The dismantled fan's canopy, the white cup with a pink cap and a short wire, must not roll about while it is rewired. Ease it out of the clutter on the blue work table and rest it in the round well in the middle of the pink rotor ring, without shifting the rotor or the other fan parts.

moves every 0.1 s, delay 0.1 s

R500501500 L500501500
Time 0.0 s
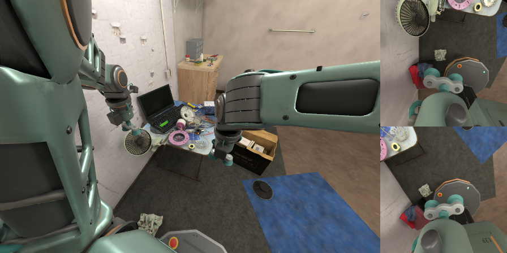C541 R524588309501600500590499457040e569505255 L446580334500600499590500456040e474494269

R500504500 L500503500
R500510500e500508499 L500510500e500508499
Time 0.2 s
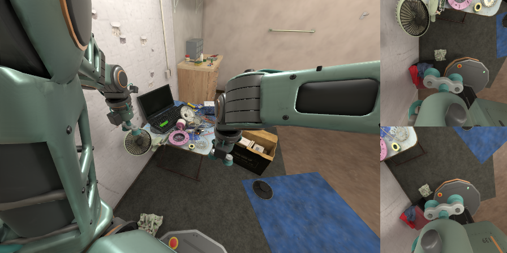C541 R524588309501600500590499457040e569505255 L446580334500600499590500456040e474494269

R500518500e500516498 L500518500e500517498
R500524500e500522499 L500524500e500522499
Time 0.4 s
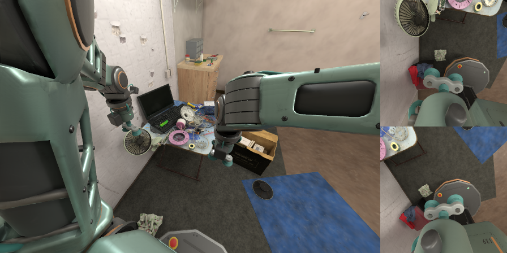C541 R524589309501600500590499457040e569504256 L446580334500600499590500456040e475493270

R500526500e500522500 L500527500e500522500
R500526500e500522500 L500526500e500522500
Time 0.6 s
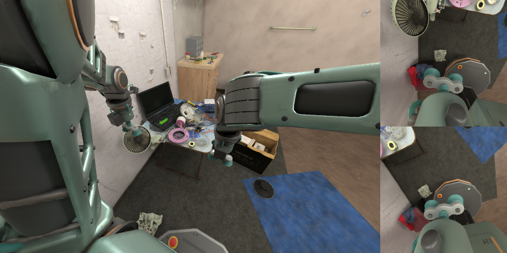C541 R524589309501600500590499457040e569504256 L446581334500600499590500456040e475493270

R500525500e500521499 L500524500e500522499
R500522500e500520498 L500522500e499521498
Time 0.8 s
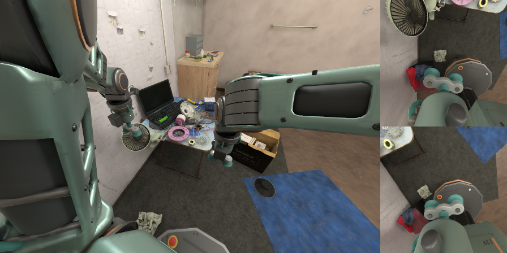C541 R524590309501600500590499457040e569504256 L446581334500600499590500456040e475493270

R500521499e500520498 L500522500e499521498
R500519500e500520497 L500520500e499521497
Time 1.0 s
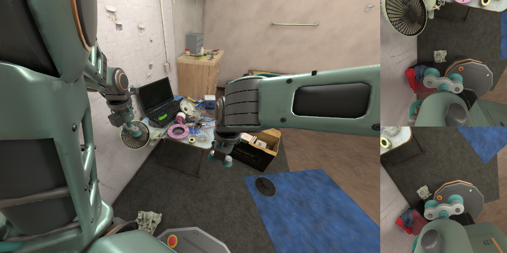C541 R524590309501600500590499457040e569504256 L446581334500600499590500456040e475493270

R500515500e499517496 L500514500e499519494
L500506499
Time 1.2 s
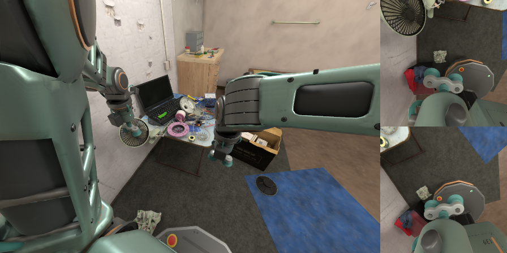C541 R524589309501600500590499457040e569505256 L446581334500600499590500456040e475494270

hold
L500501500
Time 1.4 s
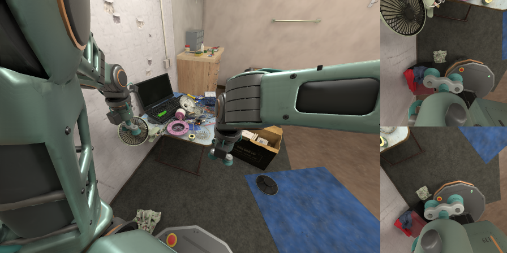C541 R524587309501600500590499457040e569505255 L446579334500600499590500456040e474494269

hold
hold
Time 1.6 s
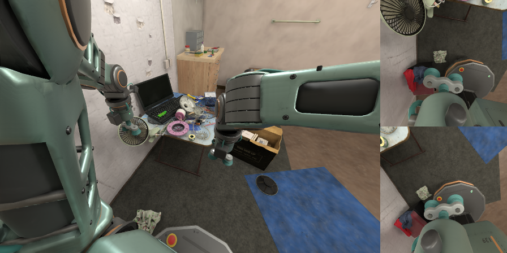C541 R524588309501600500590499457040e569505255 L446580334500600499590500456040e474494269

L504504511500504500500
L509507524500509500500
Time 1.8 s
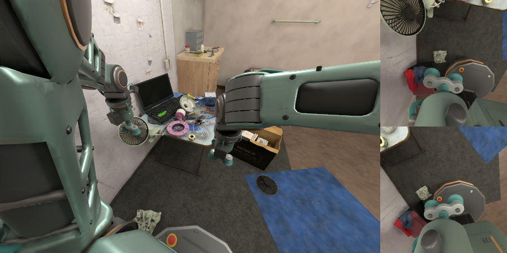C541 R524588309501600500590499457040e569505255 L446580335500600499589500455040e474494269

L514509536500511500500
L517510543500511500500
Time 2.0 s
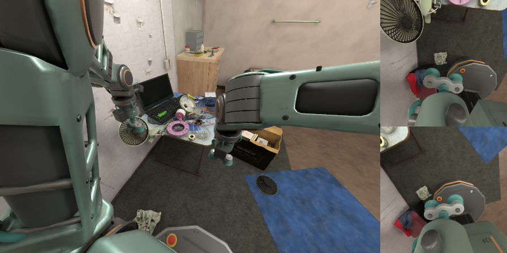C541 R524588309501600500590499457040e569505255 L448581341500600499586500448040e474494274

L518511547501511500500
L519512548501511500500
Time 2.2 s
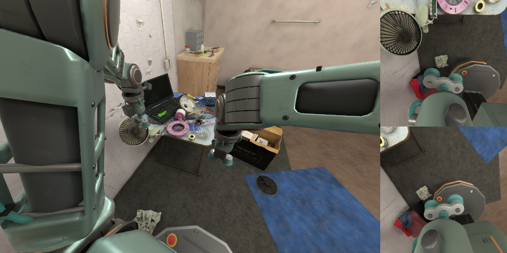C541 R524588309501600500590499457040e569505255 L452583351500600499581500441040e473496282

L519512549501511500500
L519512549501511500500
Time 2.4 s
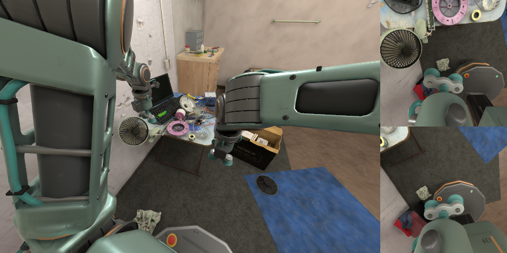C541 R524588309501600500590499457040e569505255 L456585361499600499576500435040e472498290

L519512549501511499500
L519513549501511499500
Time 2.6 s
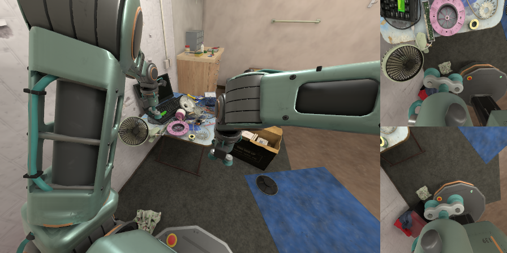C541 R524588309501600500590499457040e569505255 L460588371499600499570500429040e471502299

L519515548501511500500
L519516548501511500500
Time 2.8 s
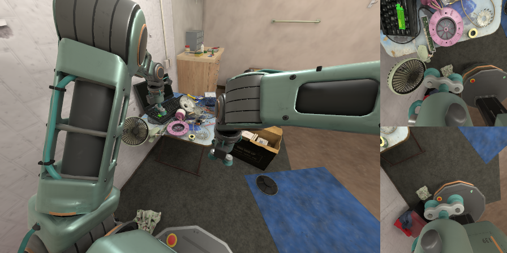C541 R524588309501600500590499457040e569505255 L464590382500600499565500424040e469506307

L519517548501511500500
L518518548501511500500
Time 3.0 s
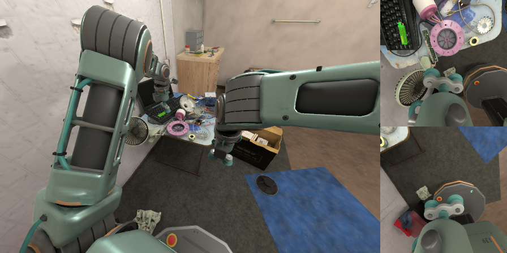C541 R524588309501600500590499457040e569505255 L468594392500600499558500419040e468512316

L518520547501511500500
L518521546501511500500
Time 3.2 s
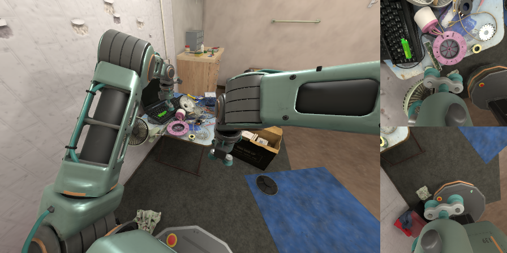C541 R524588309501600500590499457040e569505255 L472597402499600499551500414040e466520324

L518522545501511500500
L517522543501511499500
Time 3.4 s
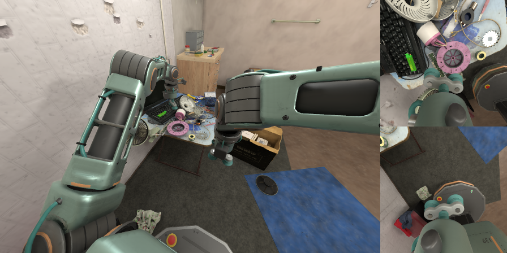C541 R524588309501600500590499457040e569505255 L476602411499600499544500410040e464530333

L513520536501511499500
L510517528501511500500
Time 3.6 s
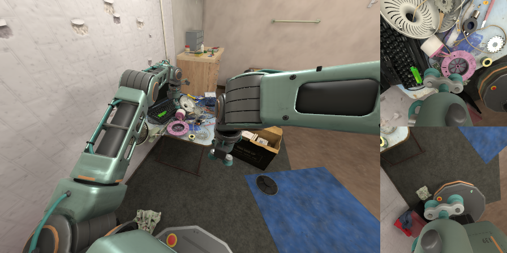C541 R524588309501600500590499457040e569505255 L479605418500600499538500408040e461543340

L507512519501511500500
L504508512501510500500
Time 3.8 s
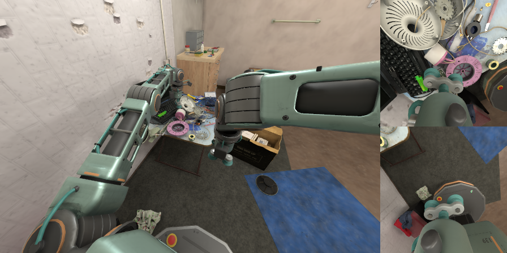C541 R524588309501600500590499457040e569505255 L481609425500600500529500404040e460556345

L502504506501506500500
L501501501500502500500
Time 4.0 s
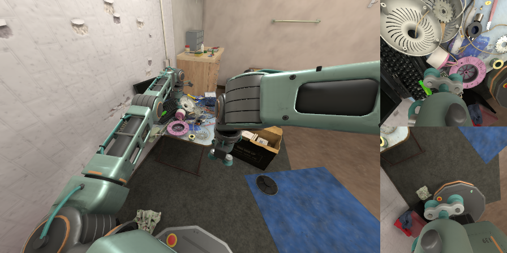C541 R524588309501600500590499457040e569505255 L482610427500600500522500403040e460565347

L501500500
hold
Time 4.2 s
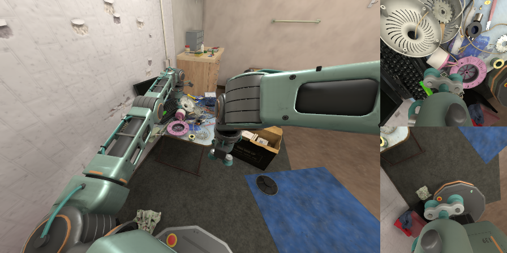C541 R524588309501600500590499457040e569505255 L482610427500600500522500402040e461567347

hold
hold
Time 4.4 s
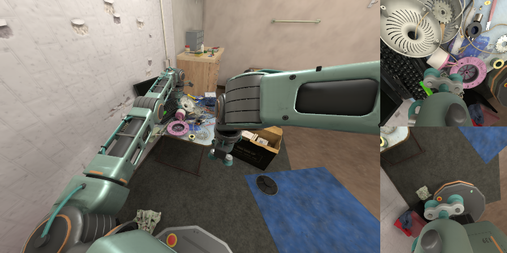C541 R524588309501600500590499457040e569505255 L482610427500600500522500402040e461567347

hold
hold
L500502499
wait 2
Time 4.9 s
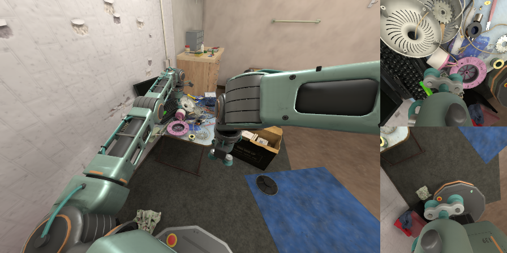C541 R524588309501600500590499457040e569505255 L482610427500600500522500402040e461567347

hold
L502509499500500500460
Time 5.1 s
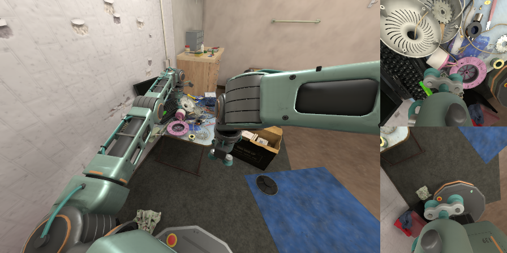C541 R524588309501600500590499457040e569505255 L482610427500600500522500402040e461567347

L504519499e503495498
L504525499500501500500e503496498
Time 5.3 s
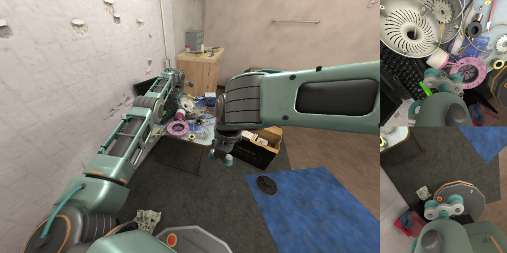C541 R524588309501600500590499457040e569505255 L482612427500600500522500402040e461567347

L503526499e502501499
L502523499e501505500
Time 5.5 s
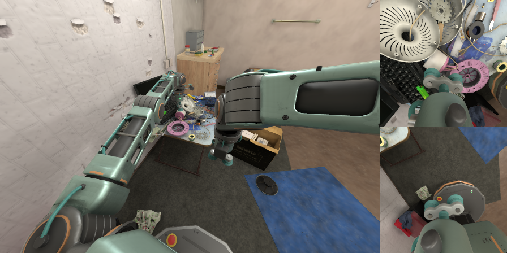C541 R524588309501600500590499457040e569505255 L483617427500600500521500402000e462566347

L501519500e500507500
L500513500e501504501
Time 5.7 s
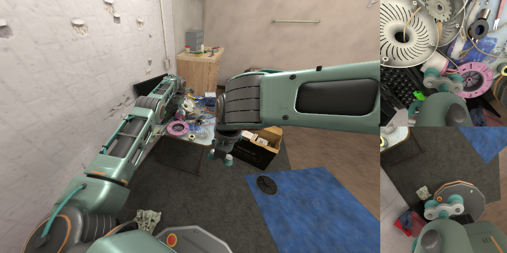C541 R524588309501600500590499457040e569505255 L483621427500600500521500402000e462567347

L500508500e500502500
L500504500e499500499
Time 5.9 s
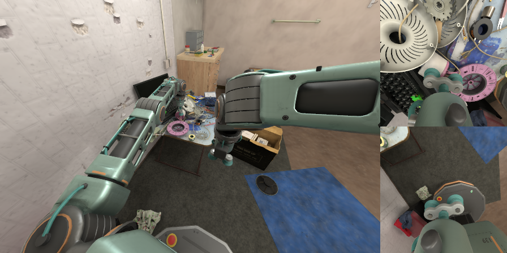C541 R524588309501600500590499457040e569505255 L483625427500600500521500402000e462569347

Le500500500
hold
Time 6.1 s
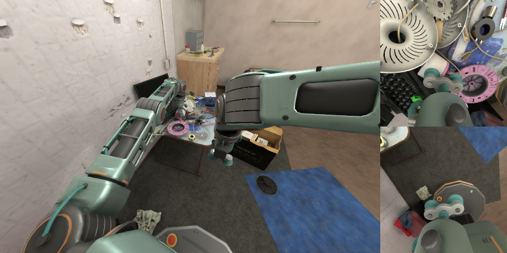C541 R524588309501600500590499457040e569505256 L484625427500600502521502402000e462568348

hold
hold
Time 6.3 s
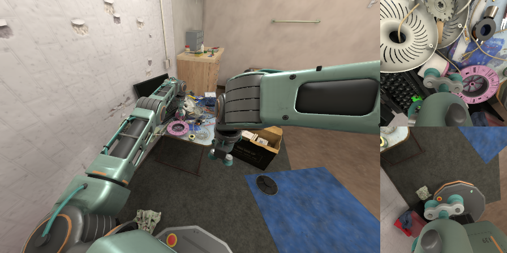C541 R524588309501600500590499457040e569505255 L484625428499600502521502402000e463568347

L499499492
L498493487
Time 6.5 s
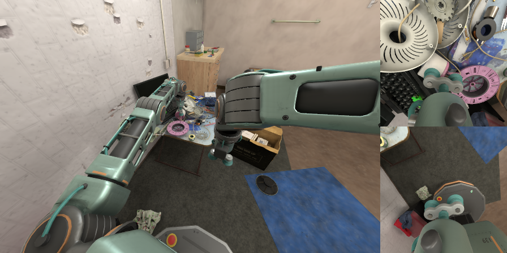C541 R524588309501600500590499457040e569505255 L484625428499600502521503402000e463568347

L498483486
L498474488
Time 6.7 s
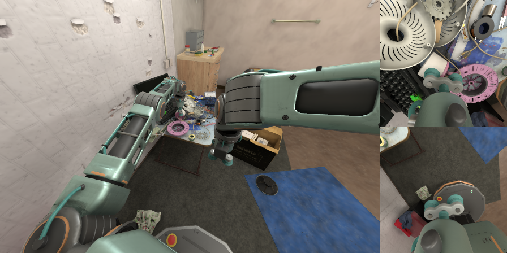C541 R524588309501600499590499457040e569505255 L483625426499600503521503402000e463561346

L499469482
L499469473
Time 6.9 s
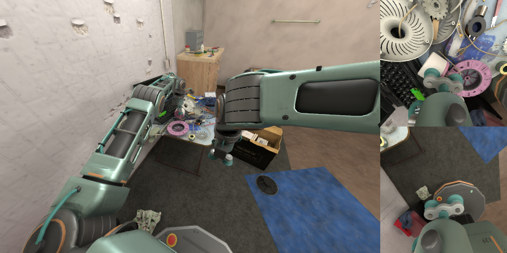C541 R524588309501600500590499457040e569505255 L483618423499600503521503402000e464554344

L499478462497501499500
L498491456
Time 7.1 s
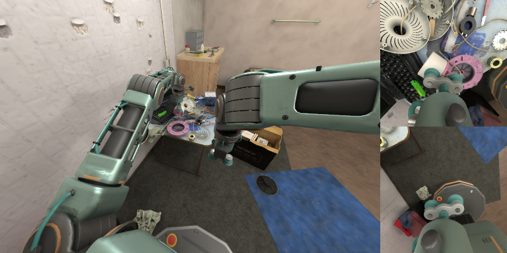C541 R524588309501600499590499457040e569505255 L483611418500600503521503402000e466543340

L497502454
L497509457e521477476
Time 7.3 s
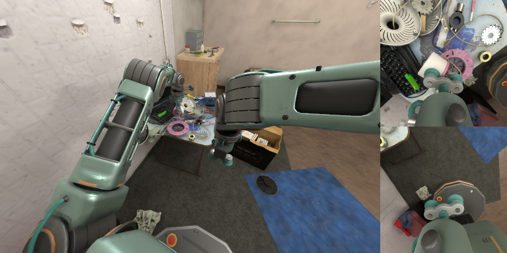C541 R524588309501600499590499457040e569505255 L482609409500600504521504402000e470533333

L498517468e517491486
L500523482
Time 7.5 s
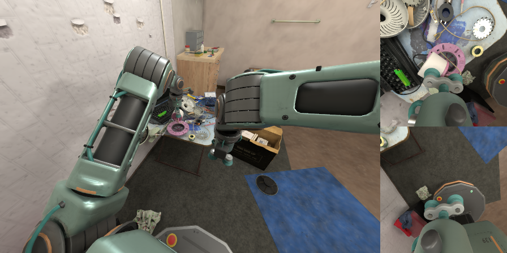C541 R524588309501600500590499457040e569505256 L481610400500600504521503402000e476527327

L500523492
L500516497
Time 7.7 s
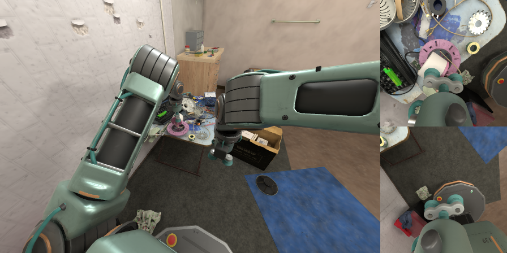C541 R524588309501600500590499457040e569505256 L481614396500600503521503402000e479527325

L500508499
hold
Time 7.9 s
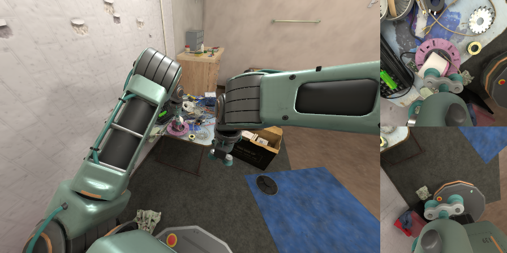C541 R524588309501600500590499457040e569505255 L481618395500600503521503402000e480528326

L500502500496500499500
hold
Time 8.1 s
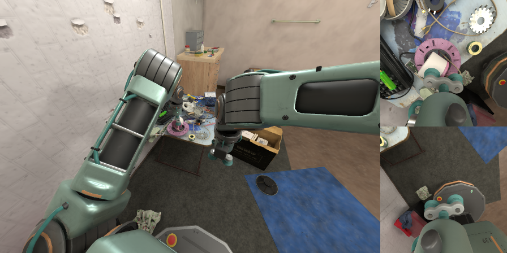C541 R524588309501600500590499457040e569505255 L481618395500600503521503402000e480529326

L500501499496500499500
L500501499
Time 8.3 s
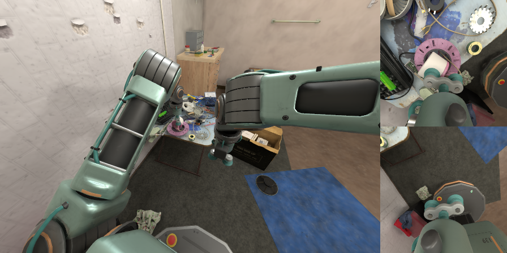C541 R524588309501600500590499457040e569505255 L481618395500600502521502402000e480529326

hold
hold
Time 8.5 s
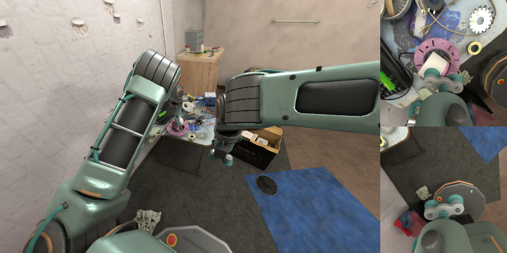C541 R524588309501600500590499457040e569505255 L481618395500600501521501402000e479529326

L500503499496500500500
L501505498
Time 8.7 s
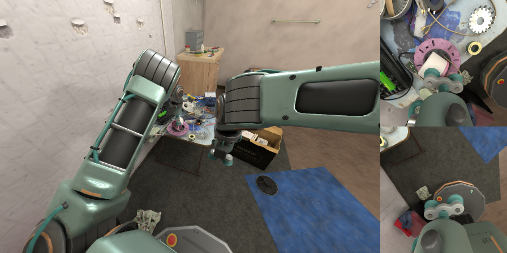C541 R524588309501600500590499457040e569505255 L481618395500600501521501402000e479529326

L501507497
L501507497
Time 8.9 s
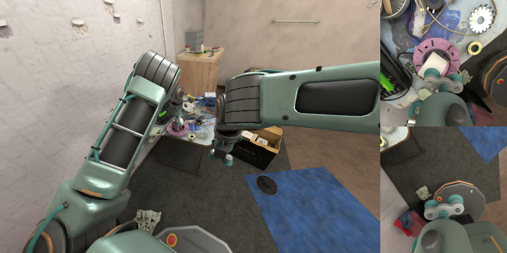C541 R524588309501600500590499457040e569505255 L482619395500600500521500402000e480529327

L500506498
L500506499
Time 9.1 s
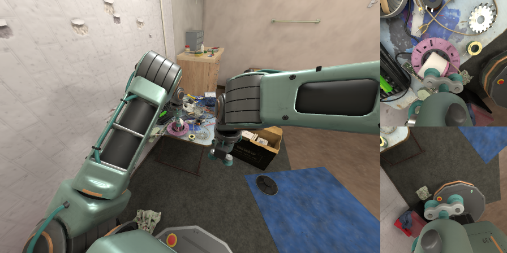C541 R524588309501600500590499457040e569505255 L482621394500600500521500402000e480530327

L500507499
L501507499
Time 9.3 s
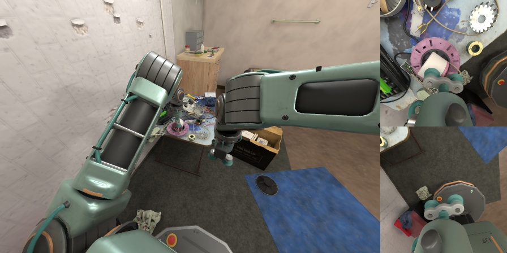C541 R524588309501600500590499457040e569505255 L482622394500600500521500402000e480530327

L500507499
L500501500
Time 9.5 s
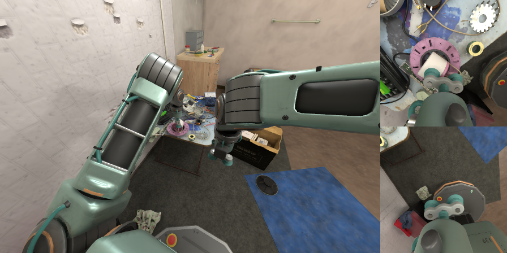C541 R524588309501600500590499457040e569505255 L482622394500600500521500402000e481531327

hold
hold
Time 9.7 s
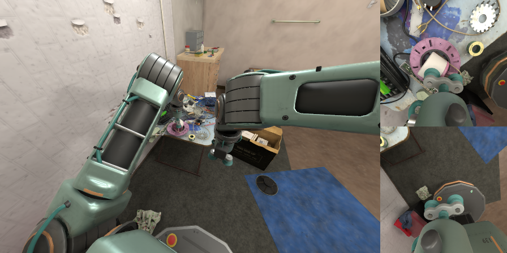C541 R524588309501600500590499457040e569505255 L482622394500600500521500402000e481531327

hold
L500501499
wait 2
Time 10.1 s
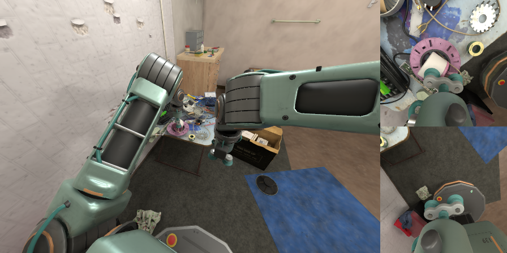C541 R524588309501600500590499457040e569505255 L482622394500600500521500402000e481531327

L500501499500500500530
hold
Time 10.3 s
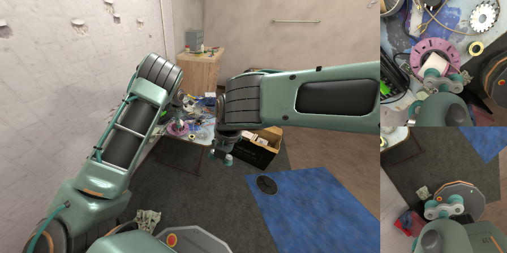C541 R524588309501600500590499457040e569505255 L482622394500600501521501402000e481531327

hold
hold
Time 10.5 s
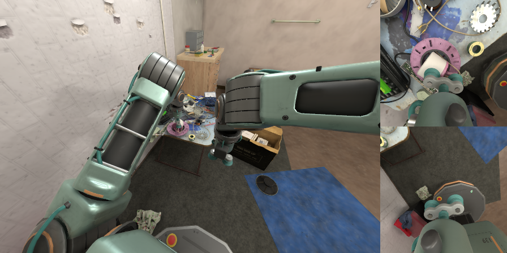C541 R524588309501600500590499457040e569505256 L482622394499600502521502402040e482530326

hold
hold
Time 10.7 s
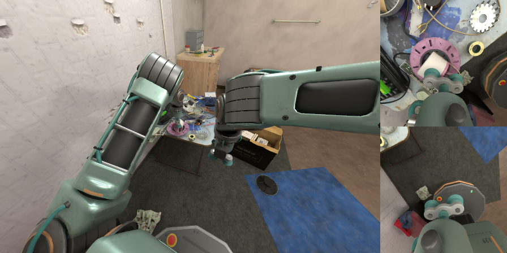C541 R524588309501600500590499457040e569505255 L482622394500600501521501402040e481530327

L501499500
L500495500
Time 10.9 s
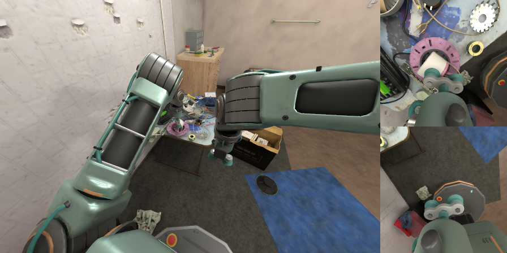C541 R524588309501600500590499457040e569505255 L481622394500600500521500402040e481531327

L500490500
L500480499
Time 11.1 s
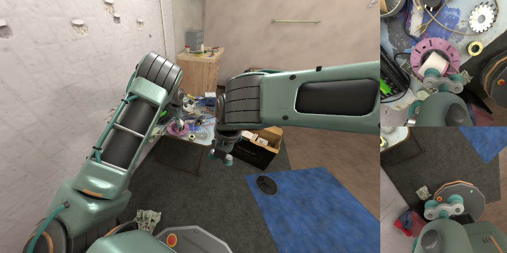C541 R524588309501600500590499457040e569505255 L482621394500600500521500402040e480530327

L500470500
L500462500
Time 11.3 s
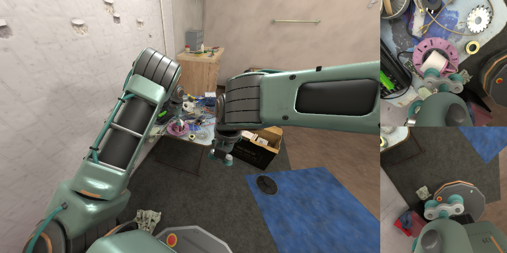C541 R524588309501600500590499457040e569505255 L482616394500600500521500402040e480528326

L500458500
L500464499
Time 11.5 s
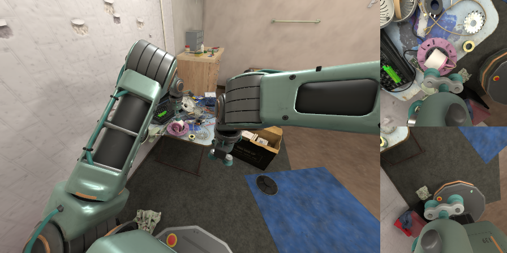C541 R524588309501600500590499457040e569505255 L482607394500600500521501402040e478524324

L500473499
L499486500
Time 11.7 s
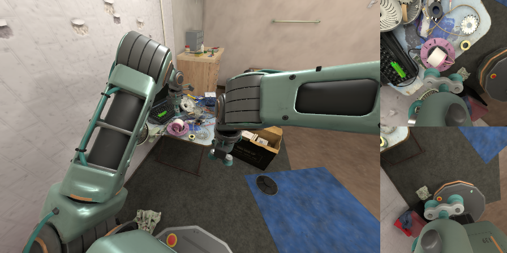C541 R524588309501600500590499457040e569505255 L482600394500600500521501402040e476521321

hold
hold
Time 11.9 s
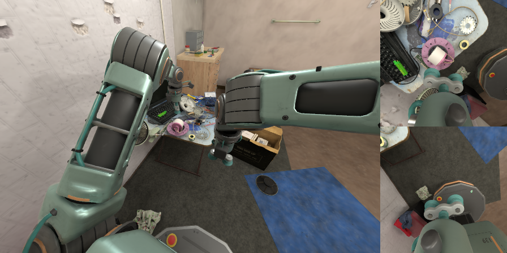C541 R524588309501600500590499457040e569505255 L481597394500600500521500402040e475519321

L501501500
hold
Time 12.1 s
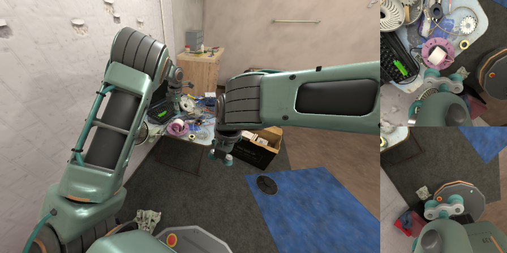C541 R524588309501600500590499457040e569505255 L481597394500600500521500402040e474519321

L500501500
hold
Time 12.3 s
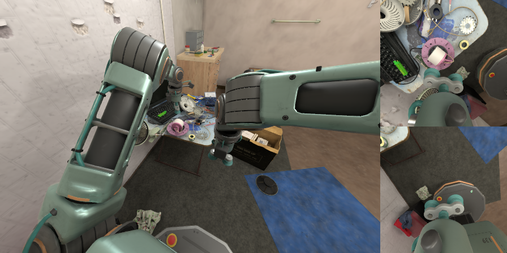C541 R524588309501600500590499457040e569505255 L482597394500600500521500402040e474519321

hold
hold
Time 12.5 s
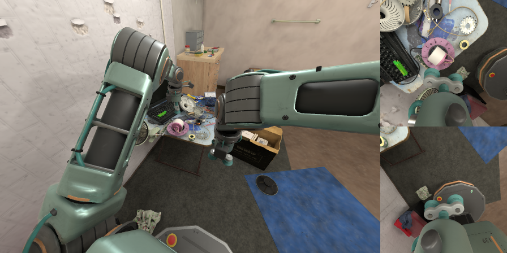C541 R524588309501600500590499457040e569505255 L482597394500600500521500402040e474519321

hold
hold
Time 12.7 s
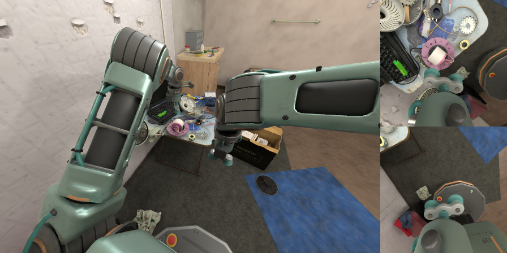C541 R524588309501600500590499457040e569505255 L482597394500600500521500402040e474519321

hold
hold
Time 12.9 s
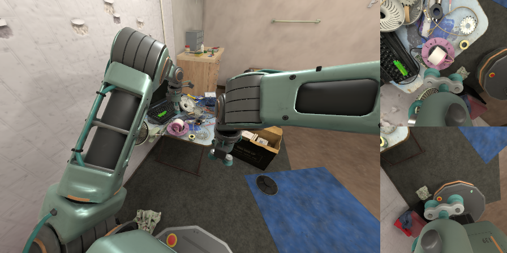C541 R524588309501600500590499457040e569505255 L482597394500600500521500402040e474519321

done
